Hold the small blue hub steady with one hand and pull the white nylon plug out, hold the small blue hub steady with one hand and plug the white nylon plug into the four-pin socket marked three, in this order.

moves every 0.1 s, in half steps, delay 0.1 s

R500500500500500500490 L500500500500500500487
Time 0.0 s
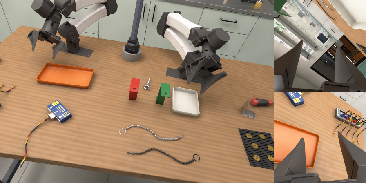C544 R422622409486557419423443473075 L571622383474528407584554493075

R502502493500496502500 L496486501502500501500
R504504484503488505483 L488462501507500504486
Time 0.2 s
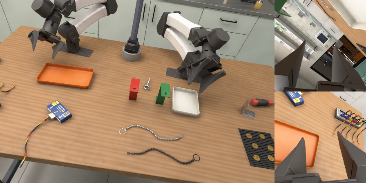C544 R422622409486557419423443473065 L571622383474528408584554493062

R509508471506476509500 L470432497514500507500
R514510459510466514490 L447408493521502509486
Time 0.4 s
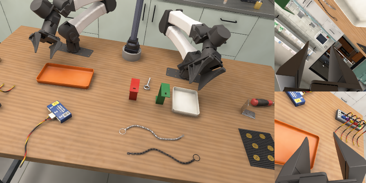C544 R422622408488558419425442470056 L570619383474530408583555494049

R518508450510460516500 L425406490526502512500
R518508448511458518490 L412418487528500512487
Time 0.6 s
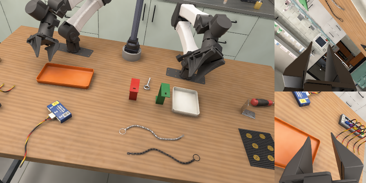C544 R424624403497561421433440457046 L563608382471536411581559498035

R515510447511458518500 L400436486528498512500
R515514447511458518500 L391450486528498512500
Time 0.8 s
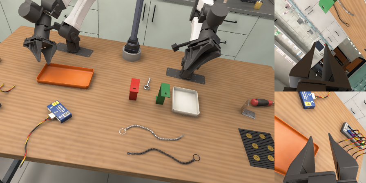C544 R426624398504564423444438445036 L554600381469543415578563503022

R516516449510460516500 L386464484528500512500
R516514450510460516500 L382472481526500512500
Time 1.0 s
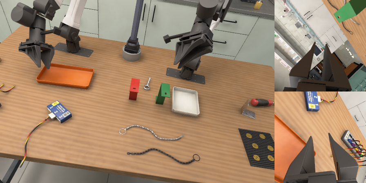C544 R427626393511567427456437436036 L543596380467550420575565510022

R516512450511458518500 L375484480526502512500
R516512449511458518500 L371500479528500512500
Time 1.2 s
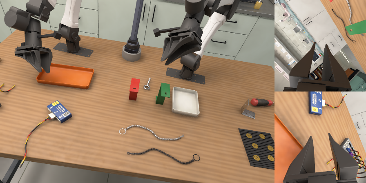C544 R428627389516570430465437430036 L534593378465553423573567513022

R516514450510458516500 L373512481530500511500
R516516450512458515500 L374518485528502512500
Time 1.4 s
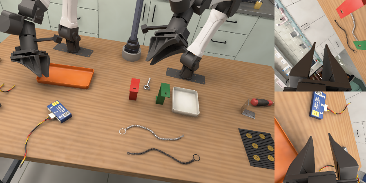C544 R430628383522574436483439423036 L519593376462560429569569521022

R516516450513458517500 L376526484528502512500
R516516450513458517500 L373536487528502512500
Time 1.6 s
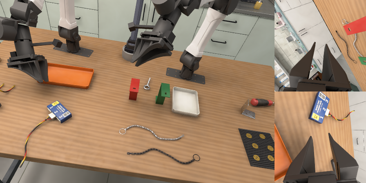C544 R432630378527578443498441419036 L507595374459564435566570527022

R517516452513458517500 L375546486528502512500
R515518453513458517500 L379552487526502514500
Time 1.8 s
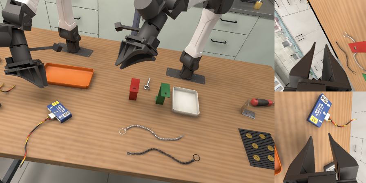C544 R433631373530581450513445418036 L494598372456569442564569534022

R515518453513458517500 L385562486526502514500
R515518453513458517500 L387572485528502513500
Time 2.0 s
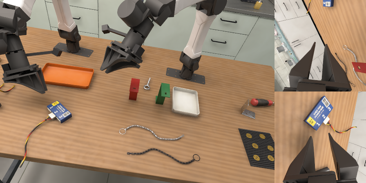C544 R435632369532585458528449419036 L483603371453571448561569540022

R515520455513458517500 L395584485528502512500
R513524455513458517500 L406594487528502512500
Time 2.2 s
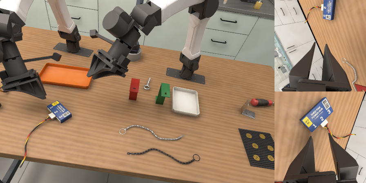C544 R436634364532588466542454422036 L472611370449574455558568546022

R512526458512460515500 L423598491526502512500
R511524464512464514500 L438594493523500511500
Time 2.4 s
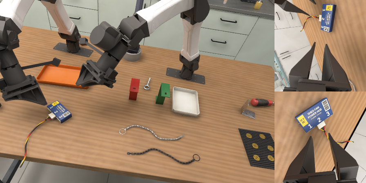C544 R437636359531591474555460427036 L464620368446575462555565552022

R510520473509470512500 L454578499519502510500
R505518480506478509500 L472560495514500507500
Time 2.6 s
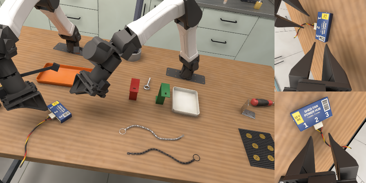C544 R438638356530593480565465433036 L458629368444576468553563556022

R503512489503486505500 L483538498509500504500
R503508495
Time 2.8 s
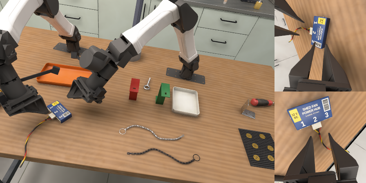C544 R439639354528594484571468437036 L456634368442576471552562559022

L497506497500500502500
hold
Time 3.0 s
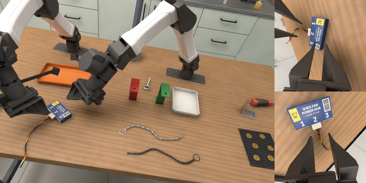C544 R439639354528595484572468438036 L456635368442576472552561559022

hold
L500510498502500500500
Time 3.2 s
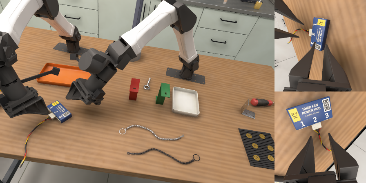C544 R439639354528595484572468438036 L455634367441576472552562559022

R500508500502498501500 L492522494504500501500
R500514502502496501500 L482536488507500502500
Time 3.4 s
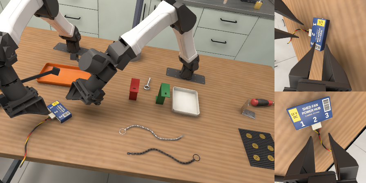C544 R439639354528595485572468438036 L455635368441576472552562559022

R501516504502494501500 L477542483507500502500
R501516506 L473540484507500504500
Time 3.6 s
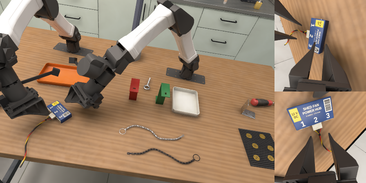C544 R439641354528595486573469438036 L453639366441576474551561561022

R501516506502496501500 L480532485503500503500
R501516506502496501500 L486524487
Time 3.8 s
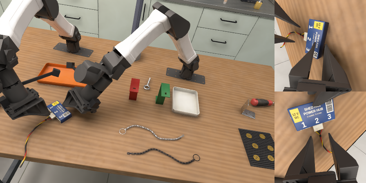C544 R439642355528595486573470439036 L451643365440576476551560562022

R502514501 L491518488
R504514499 L491518488500500500500
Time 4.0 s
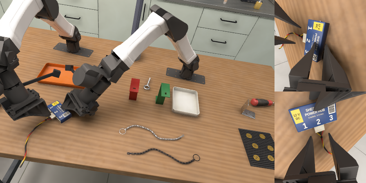C544 R439643355528595487574470440036 L450645364440576476551560562022

R504514499502500500500 L498524492501500498500
R504514499 L510534499504498493500
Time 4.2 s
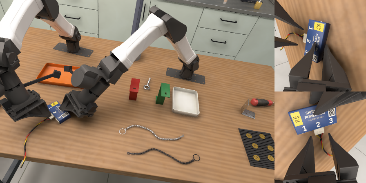C544 R439644354528595487574470440036 L449645363439575475550561561022

R504512501 L529558509508498482500
L543578516512498472500
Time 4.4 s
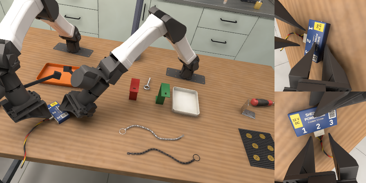C544 R440645354528595487574470440036 L448645363439575475550561561022

L546582517512498472500
R500506500 L546582517512498472500
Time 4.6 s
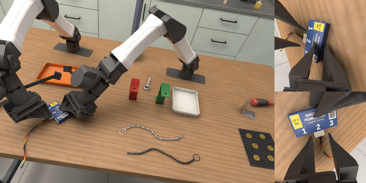C544 R439645354528595487574470440036 L448646363439576476551561561022

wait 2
R498504499498502500500
R491506496496504501500
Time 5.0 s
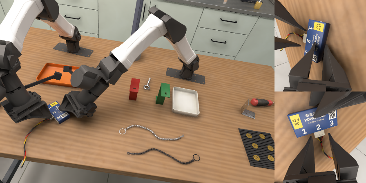C544 R440645355528595487574470440036 L449646363439576475551561561022

R500514498500502500500
R506518500
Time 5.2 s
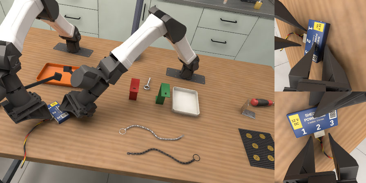C544 R439646354528595486574470439036 L449646363439576475551561561022

R506516500 L546582517
R504514501
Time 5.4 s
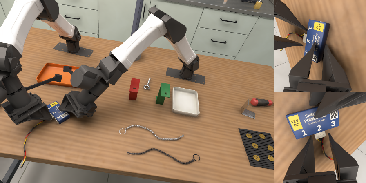C544 R440647354528595487574470439036 L449646363439576475551561561022

hold
hold
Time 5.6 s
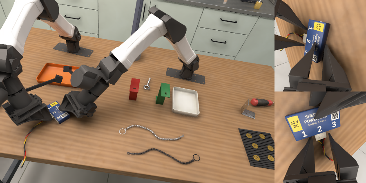C544 R440648354528595486573470439036 L449646363439576475551561561022

R508506498
R510504498499498502464
R510502498
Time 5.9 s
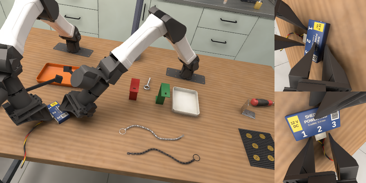C544 R440648354528595487573470439036 L449646363439576475551561561022

R508504498498498500500
hold
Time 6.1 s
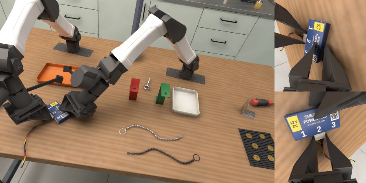C544 R440648354527595486574470439023 L449646363439576475551561561022

R508504500
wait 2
R501500496498500500500 L595646550526500448500
R493496489495500503500 L645706585538502422497
R478494469485502508500 L699752618552504398500
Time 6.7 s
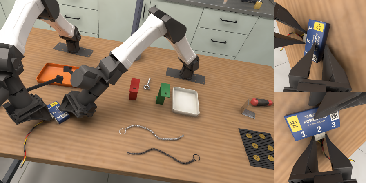C544 R440648354526595486574470439023 L449646363440576476551560561022

R461490444475508515500 L749788645562506377500
R448482416465524517500 L773802674571508366500
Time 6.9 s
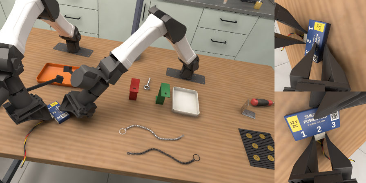C544 R439648354526595485574471439023 L449647364441577476553560560020

R434476395459532519500 L791804686578508360500
R426478395451504527500 L795804687579508358500
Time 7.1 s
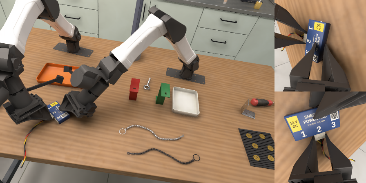C544 R439648354525596485573471438023 L449648365441577476554559560020

R421478400446478532500 L795802687
R428476397451504525500
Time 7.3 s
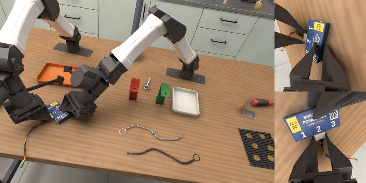C544 R438648354524596485572472437023 L449648365442578476554559560020

R432476394461540516500
R427478399458520521500 L795802687
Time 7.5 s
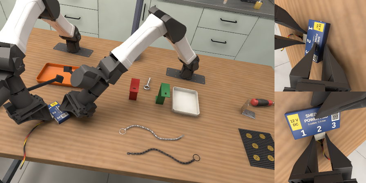C544 R439648353524596483578471444023 L449648365442578476554559560020

R421478402448484530500
R426476397453504524500
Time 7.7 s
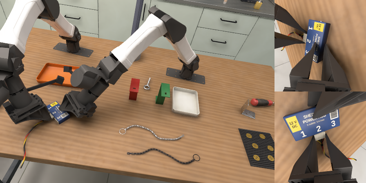C544 R438648353524596484572472437023 L449648365442578476554559560020

R432474396461538518500
R427476399456520523500
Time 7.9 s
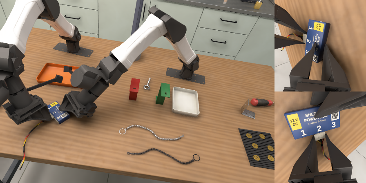C544 R438648353525595484576470443023 L449648365442578476554559560020

R421478402448486530500
R427476399453504524500
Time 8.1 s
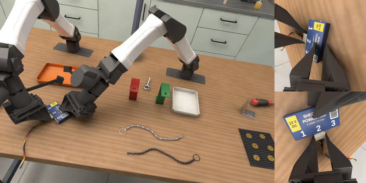C544 R438648353524596484572472437023 L449648365442578476554559560020

R432474396461538518500
R427476401457520525500
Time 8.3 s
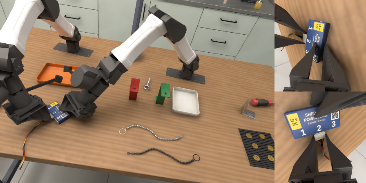C544 R438648353525595483576470443023 L449648365442578476554559560020

R424478404448484532500
R429476400453504526500
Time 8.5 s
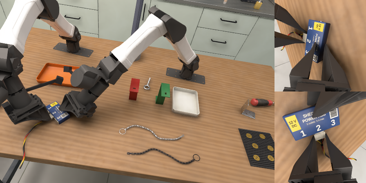C544 R438648353524596484572471437023 L449648365442578476554559560020

R435474397463538518500
R430476402458520523500
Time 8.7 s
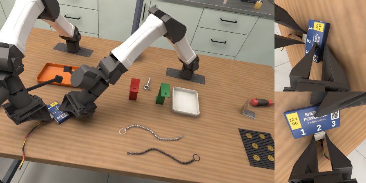C544 R438648353524595483576470443023 L449648365442578476554559560020

R424478404449486527500
R429476400452504523500
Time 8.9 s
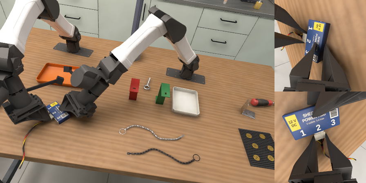C544 R438648353523596484573472437023 L449648365442577476554559560020

R437474398463538516500
R435478407462520520500 L793802685580508360500
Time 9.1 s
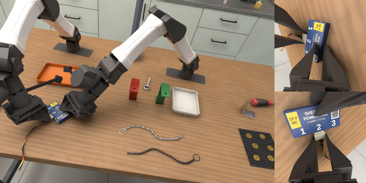C544 R438648352524595482577470443023 L449648365442577476554559560020

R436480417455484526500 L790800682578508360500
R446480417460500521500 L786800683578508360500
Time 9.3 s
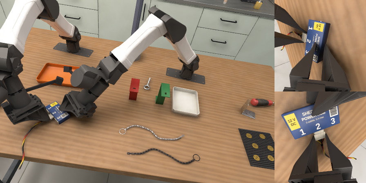C544 R438648352523596483572472437023 L450648364442577476554559560020

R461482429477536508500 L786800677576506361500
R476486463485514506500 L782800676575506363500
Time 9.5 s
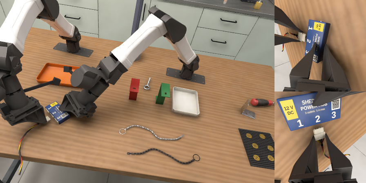C544 R435648348520595476577469445023 L450648364442578476554559560020

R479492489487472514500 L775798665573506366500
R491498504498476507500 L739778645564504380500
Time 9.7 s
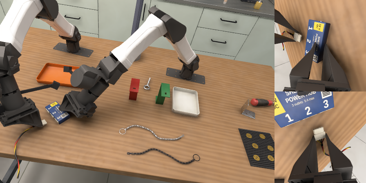C544 R434647345519594472572468438024 L450648364442577476554559560020

R506500515513504493500 L697750619555500399503
R513506519519514487500 L659714591545498418500
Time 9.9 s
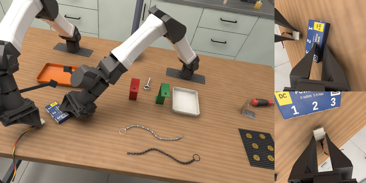C544 R433647346519594472580469448023 L450648364441577476554559560020

R515510519516508490500 L620676566536498437500
R510508514511502495500 L587638550529500451500
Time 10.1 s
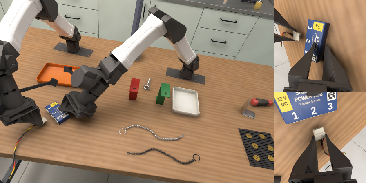C544 R435647348522595477575468442023 L449647363440576476552560560024

R502504510 L561604538522500464500
R501502504503500497500 L556600535520500464500
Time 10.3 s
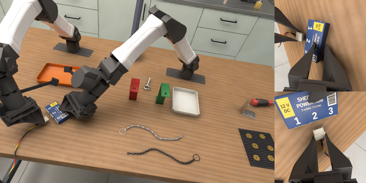C544 R436647349524595480574469440023 L449646363439575476551561561023

L560602532
hold
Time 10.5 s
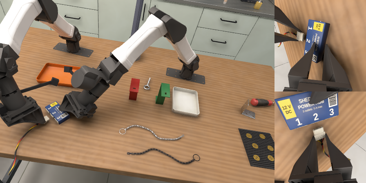C544 R436647349524595481574469440023 L448646364438575476551561560023

hold
R505502497506498499500 L531546515510498483500
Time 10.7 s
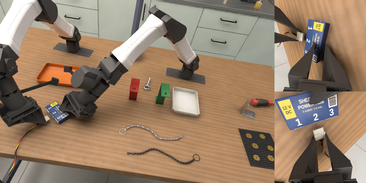C544 R436647350524595482574469440023 L448646364439576476551561561023

R509504496509496496500 L509496502503498497500
R511504493 L511488495501498498500
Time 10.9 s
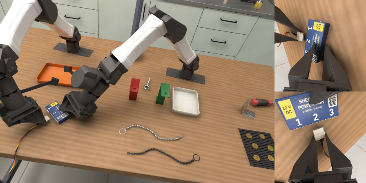C544 R436647350525595482574470440023 L449646363439575476551561561023

R516504496 L520490491
R516502492502500500500 L530490482
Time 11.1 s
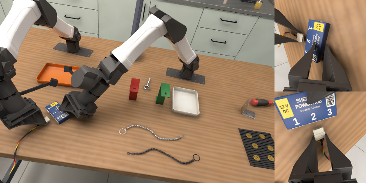C544 R437648349526595485574470440023 L449645363438575476550561561023

R517502487 L535490475
R517504485 L523500478501500498500
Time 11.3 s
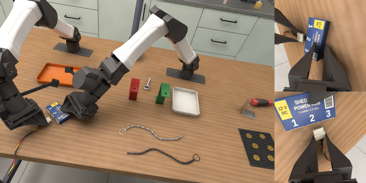C544 R439648348526595486574471440023 L451645361439575476551561561023

R515504488 L510516489
R514506490 L499516496
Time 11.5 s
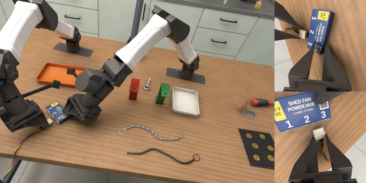C544 R440648347526595486574471440023 L453644358439576476551561561023

R511504493 L499516496
R508500498498500500500 L504522499503500495500
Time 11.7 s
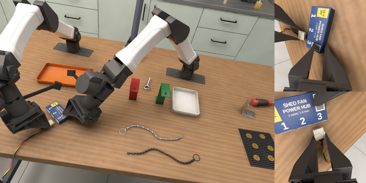C544 R441648346527595486574471440023 L453645358439576476551560562023

R506496500 L511534501504500491500
R505496503 L529556509508498483500
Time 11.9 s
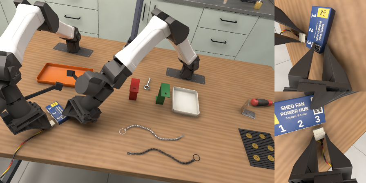C544 R442648345527595486574470440023 L453645358439576476551560561023

R505494503 L546576517512498474500
L548578519514498474500
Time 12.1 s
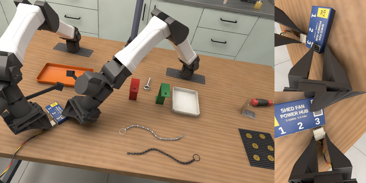C544 R443648346527595486574470440023 L453646357440576476551560561023

L548578519514498474500
hold
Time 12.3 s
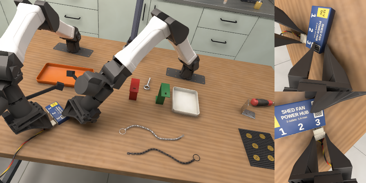C544 R443648346527595486574470440023 L453646357440576476552560561023

hold
R502494501499504502500 L547578521
R503494503499506502500
R503494505
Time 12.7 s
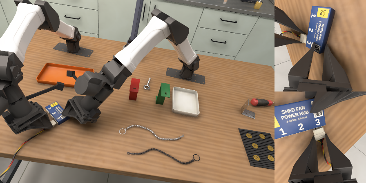C544 R443648346526595486574471439023 L453646358440576476551560561023

R508494506500502500500 L548582519
R514496515504500499500 L548582519513496472500
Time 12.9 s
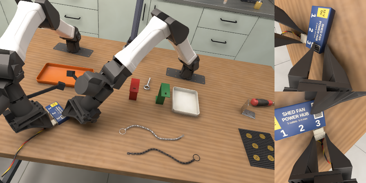C544 R443648346526595485573471438023 L453646357440576476551560561023

R520496524509498496500 L548584517
R533496541516494492500 L550588512511494470500
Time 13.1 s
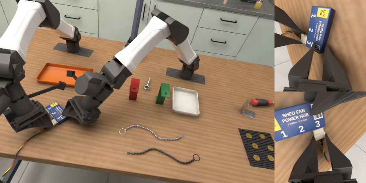C544 R444648347525595484572471438023 L453646357440576476551560561023

R544492553522494488500 L552592509511492470500
R545492555522494488500 L551592508
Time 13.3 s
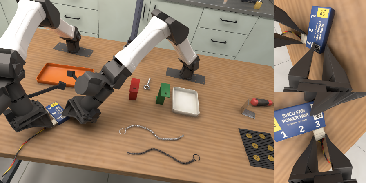C544 R444648347526596485572471437023 L453646357440576476551560561023

R545494555
L552592509511492470497
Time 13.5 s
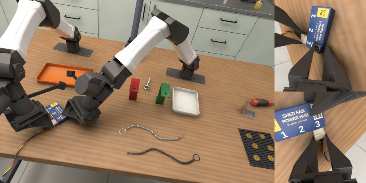C544 R444648347526595485572471437023 L453646357440576476551560561023

R545494555524492488500
L551592508511492468496
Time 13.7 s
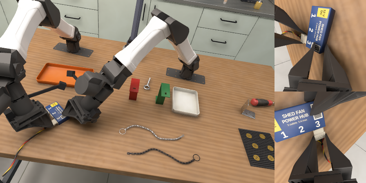C544 R444648347526595485572471437023 L453646357440576476551560561022

hold
hold
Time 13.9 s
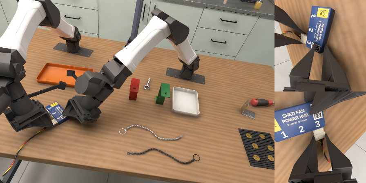C544 R444648347526595485572471437023 L453646358440576476552560561020

L549594506509492471500
L549594506
hold
R534498543518492491500 L548592509509494471503
R519504524511492495500 L545586515512496472500
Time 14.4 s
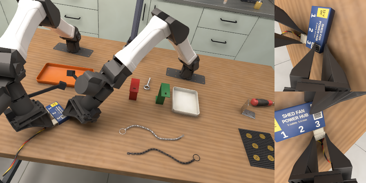C544 R444648347526595485572471437023 L453646358440576476552560561020

R512506515508492498500 L543584516512496474500
R514504513508494498500
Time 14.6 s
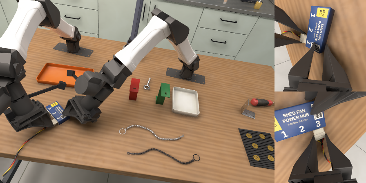C544 R444648347525596485573471438023 L453646358440577476552560561023

R514498515
R515492517 L545584515
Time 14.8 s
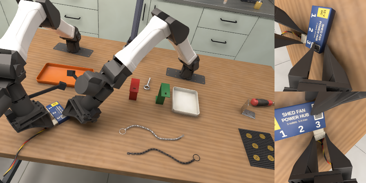C544 R444648347525596486574472439023 L453646358440576476552560561023

R517488516
R517488518
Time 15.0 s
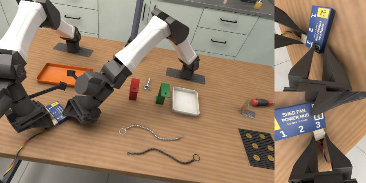C544 R444648347524596486574472439023 L453646358440576476552560561023

R518492520507498494500 L545584515
R518500522509498494500 L545584515
R521502528513496493500 L545586513512494472500
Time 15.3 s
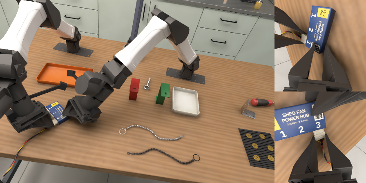C544 R444648348524596486574472439023 L453646358440576476552560561023

R525494535514496490500 L546586511
R531490542518496489500 L549588506
R540492552521496486500 L549592506509492471500
R545492557523494486500 L549594504
hold
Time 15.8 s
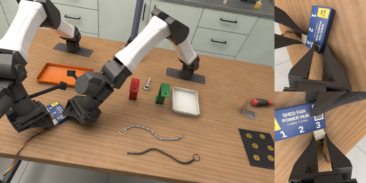C544 R444648348525596486574472439023 L453646358440576476552560561023

L550594504509492471497
L550594504509490471496
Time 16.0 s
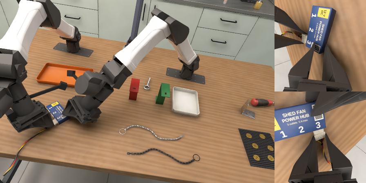C544 R444648348525596486574472439023 L453646358440576476552560561023

L549594504511490470490
hold
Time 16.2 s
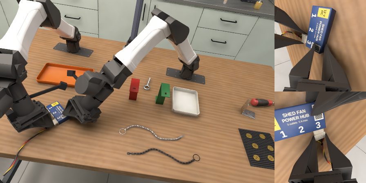C544 R444648347524596485574472439023 L453645358440576476552560561015

R546490558 L550600502509490469508
hold
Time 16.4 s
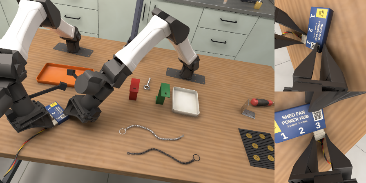C544 R444648347524596485574472439023 L453645358440576477552559561013

hold
L546596503508492473500
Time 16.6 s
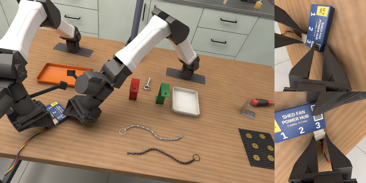C544 R444648348525596487574473438023 L454646358441577476552559562022

L546594503
hold
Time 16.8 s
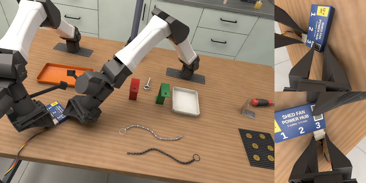C544 R444648348525596487574473438023 L454646358440577476552560561022

R549490564528494480500 L556606500509490469500
R561490584537492474500 L568626493509486461500
R580484605552500468500 L583650487507480453500
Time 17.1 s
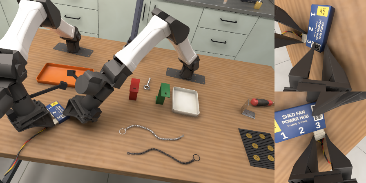C544 R444648348525596487574473438023 L454646358441577476552560561022

R607472628571516463500 L600674481507476445500
R616466648574500458500 L605684475504474443500
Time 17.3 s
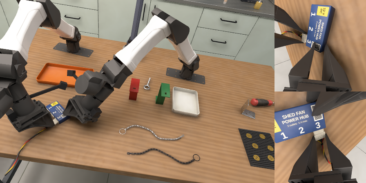C544 R445648349526596488573472437023 L454646358441577476552559561022

R614466663558454454500 L602680470503472446500
R617464666558452454500 L601678466
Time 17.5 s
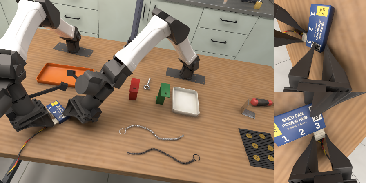C544 R445648349526596489567474431023 L454647357441577475552559561022

R624464656579502461500 L601678466
R621464659588512463500 L601678466501472446500
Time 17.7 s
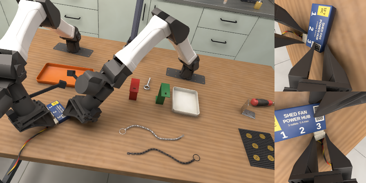C544 R446648349529595488576470443023 L454647357441577475552559562023

R613466667570470459500
R614466665563460457500 L599678467
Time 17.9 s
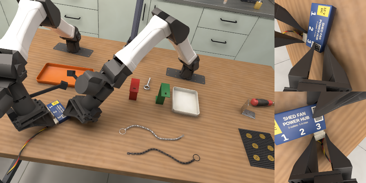C544 R446648350527596489570473434023 L454647357442577475552559561023

R623464659580504459500
R620464662589514459500
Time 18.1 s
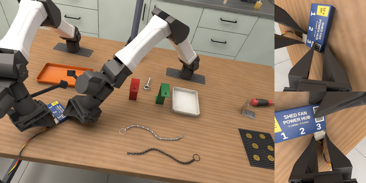C544 R446648349527596487577471443023 L454647358442577475552559561023

R611468670570470457500
R615466667563458457500
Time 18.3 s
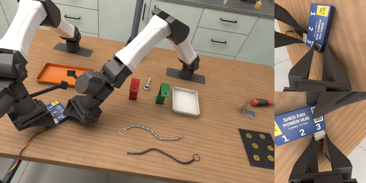C544 R446648350527596488570472435023 L454647357442577475552559561023

R621464661583502460500
R621466665589514461500
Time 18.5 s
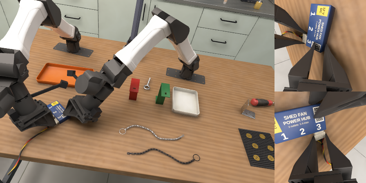C544 R446648349527595487577470444023 L454647358442577475552559561023

R612468674570472457500
R612468674565458455500
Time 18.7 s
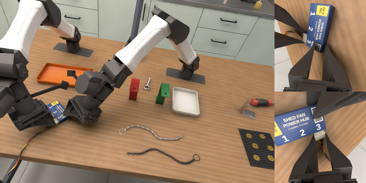C544 R446648350526596488570473434023 L454647357442577475552559561023

R621466667582496458500
R622466669591514460500
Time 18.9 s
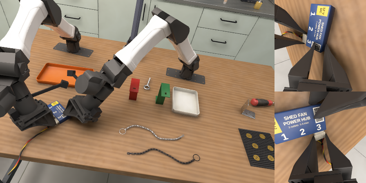C544 R446648350527595486577470444023 L454647358442577475552559561023

R618466672580490459500
R612470663568470458500 L602682472505474445500
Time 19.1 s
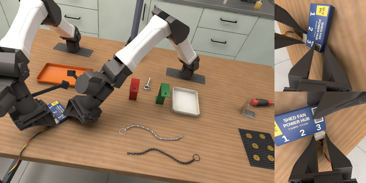C544 R446648350526596487571472436023 L454647358442578475552559562023

R603476647563478463500 L607690483508476442500
R585482617554492470500 L614696504515482438500
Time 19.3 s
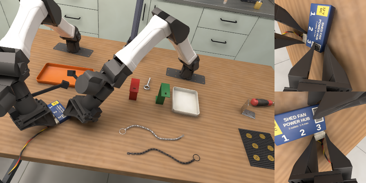C544 R446648350526596486574471440023 L454647358442578475553559562023

R561492577534496481500 L623702531524488434500
R532494535516498490500 L624700549530492432500
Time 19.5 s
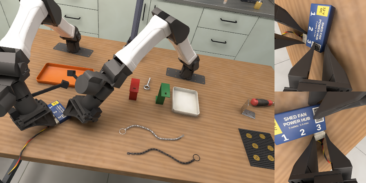C544 R446648350526596486574471440023 L454647358442578476553559561023

R501494496498502500500 L618692559533496436500
R488494478491502504500 L606676558531498443500
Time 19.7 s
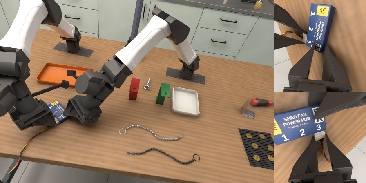C544 R445648349525596484574471439023 L455647358442578476553558561023

R486494479 L591656549528498449500
R495494487496502501500 L571630538523496459500
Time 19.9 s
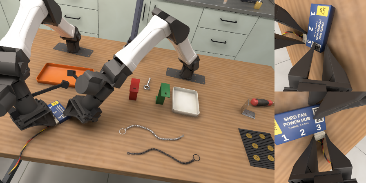C544 R445648348524596484574471440023 L454646358441577476553559561023

R509494502501500498500 L549598529519498470500
R510494508503500497500 L541584523516498475500
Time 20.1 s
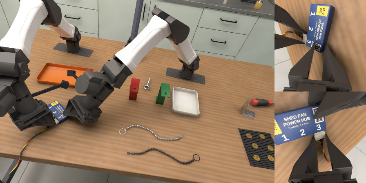C544 R445648348524596484575471440023 L454646358441577476552559561023

R508496508 L539584523
R508496508
L542584518
hold
R514496515503502497500 L545594524513496472500
R521494528506504500500 L557614521512494466500
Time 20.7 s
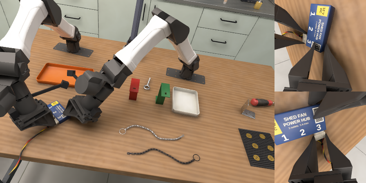C544 R445648348524596484575471440023 L454646358441577476552559561023

R538492550514504498500 L571632513511490460500
R561492579529500491500 L581648508510486456500
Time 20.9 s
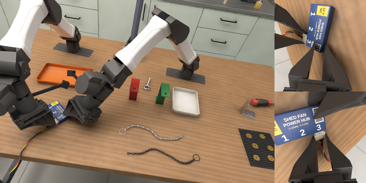C544 R445648349523596482574471439023 L454646358441577476552559561022

R587488606545506480500 L591664502508482450500
R612482630565518471500 L601680493507478445500
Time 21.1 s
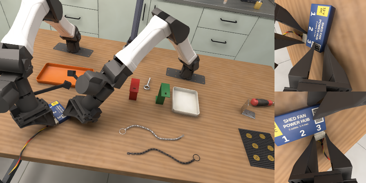C544 R445648349520596481573472437023 L454646358440576475552560561023

R621480651567498464500 L606686485504474443500
R617480666557450463500 L602682480502474444500
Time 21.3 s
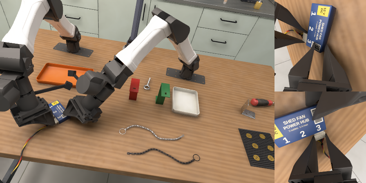C544 R445648350518597482567475430023 L454647358440576474551561561023

R618478670558446460500 L597680477503474446500
R626474664576498460500
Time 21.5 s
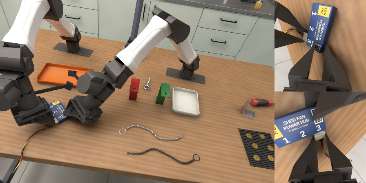C544 R446648350519596481571473434023 L454647357440576473551561560023

R623474667581510461500 L599678477
R615476675566464460500
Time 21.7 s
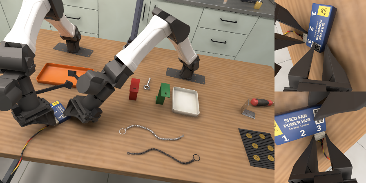C544 R446648350518596481571474435023 L454647357440576473551561560023

R616476673562452459500
R622474665578500459500
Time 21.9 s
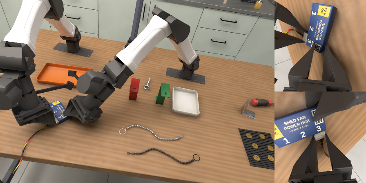C544 R446648351518597481568474431023 L454647357441576473551561560023

R621476667582512458500
R615476675568466458500
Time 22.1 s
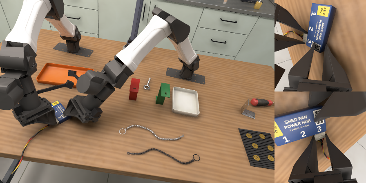C544 R446648351517597481572475435023 L454647358441576473551561560023

R616478673563454457500
R622476663577500456500
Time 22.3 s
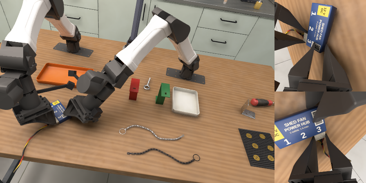C544 R447648351517597481572475435023 L454647358441576473551561560023

R621476665582510456500
R612480674568464458500
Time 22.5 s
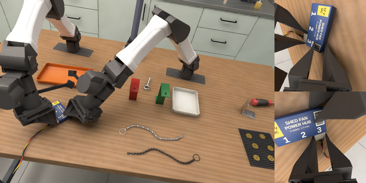C544 R447648351517597481572474435023 L454647358441576473551561560023

hold
R621476665574492458500
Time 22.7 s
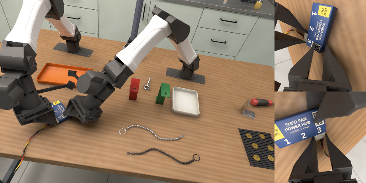C544 R447648351517597481572474435023 L454647358441576473551561560023

R619476668582508458500
R616478671574484458500
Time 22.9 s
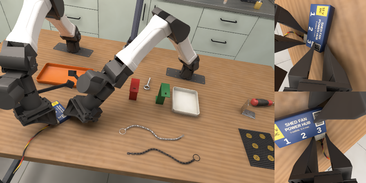C544 R447648351518596480575473440023 L454647358441576473552561560023

R611480660562468459500 L600684481507474445500
R601482644559476464500 L608692493509476440500
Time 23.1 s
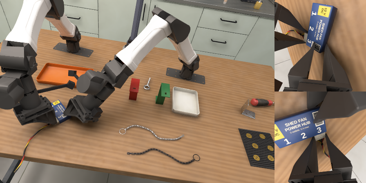C544 R447648351517597481570475434023 L454647358441576473552561560023

R582488613548488471500 L615700514517482436500
R555490571529492482500 L621706539524490432500
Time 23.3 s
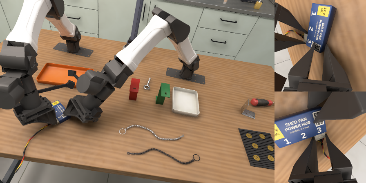C544 R447648351517597480572474436023 L454647358441576474551561561023

R526492529511496493500 L622704558530494431500
R495490487493500504500 L618694567533498434500
R482488470485502508500 L606676562532498440500
R482488470 L589656552528498447500
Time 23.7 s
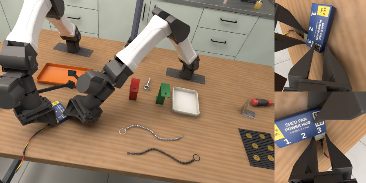C544 R445648350515596478572474436023 L454647359441576475552560560023

R490488478488502503500 L572630539523498459500
R502490491496500499500 L552600526517498469500
R503494497498500499500 L541586525516500473500
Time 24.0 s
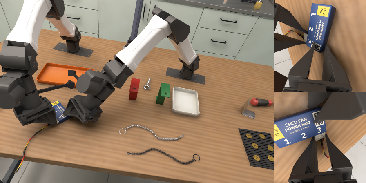C544 R445648350515596478572474436023 L454646358440576474551561560023

R501494498 L543586522514498474500
L539588525514500474500
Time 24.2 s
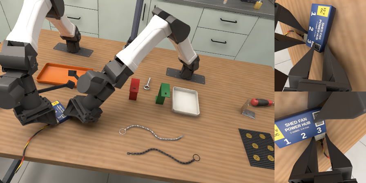C544 R446648350516596478572474436023 L454646359439575475551561560023

R501494498
L539586525
R501494498500500500515 L543586524513498472500
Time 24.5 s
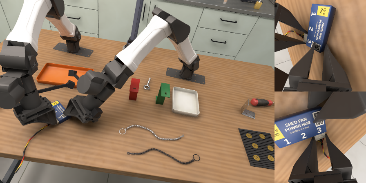C544 R446648350515596478572474436023 L454646358439575475551561560022

L551588522515498469500
L541574523512500474500
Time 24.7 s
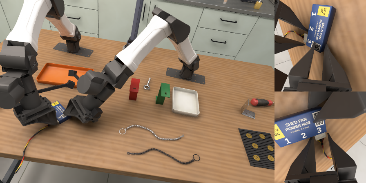C544 R446648350515596478572474436038 L454646358439575475551561560022

L526546514508500483500
R498492500 L517520510504500491505
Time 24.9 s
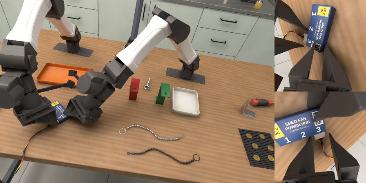C544 R445647350515596478572474436038 L454645358439575475551562560022

R492480502498500499500 L512498514501500496500
R486460503498500499507 L524474514
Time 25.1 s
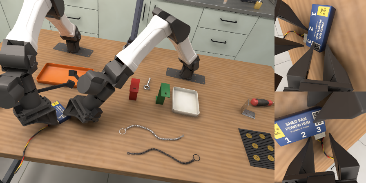C544 R445647350515596478572474436038 L454645359439575475551561560027

R478440502 L541448514500498498500
R469430500498500500513 L551430522498500500518
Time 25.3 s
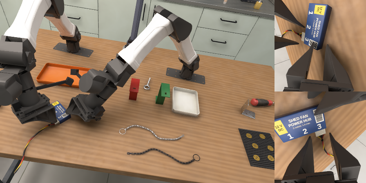C544 R444643350516596478572474436045 L457644360440576476552560561027

R466434496500500500500 L554426527
R470442495 L553438528
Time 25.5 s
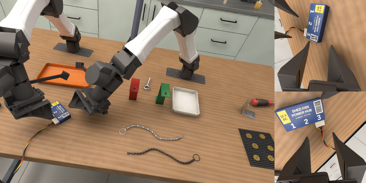C544 R441639350516596478572474436053 L461639362440576476552560561045

R478456495 L546456526
R487476499 L532478519
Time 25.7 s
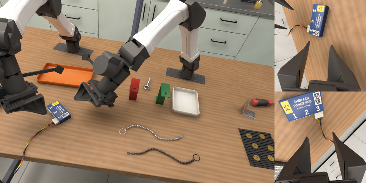C544 R438631349516596477572473436053 L466630365439575475551562560045

R494492501 L518492512
R496502501
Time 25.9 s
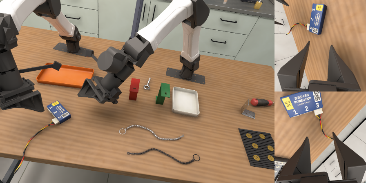C544 R437629349516596477572473436053 L469629367439575475551561560045

hold
hold
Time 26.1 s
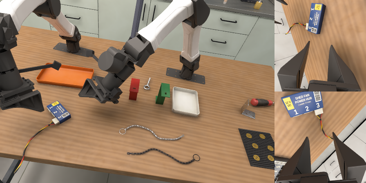C544 R436629350516596478572474436053 L469629367440576475552561560045

hold
hold
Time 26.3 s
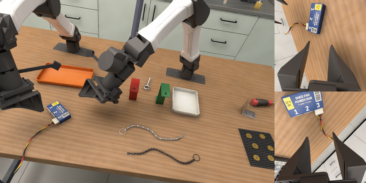C544 R436629350516596478572474436053 L469629367440576475552561560045

hold
hold
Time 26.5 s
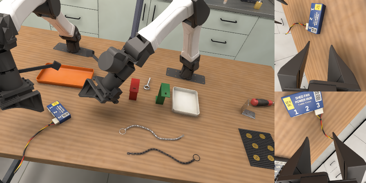C544 R436629350516596478572474436053 L469629367440576475552561560045

hold
hold
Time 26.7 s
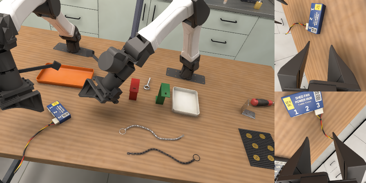C544 R436629350516596478572474436053 L469629367440576475552561560045

hold
hold
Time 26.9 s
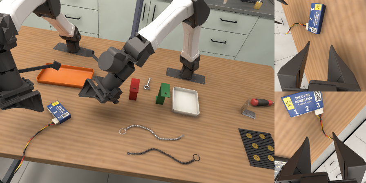C544 R436629350516596478572474436053 L469629367440576475552561560045

done
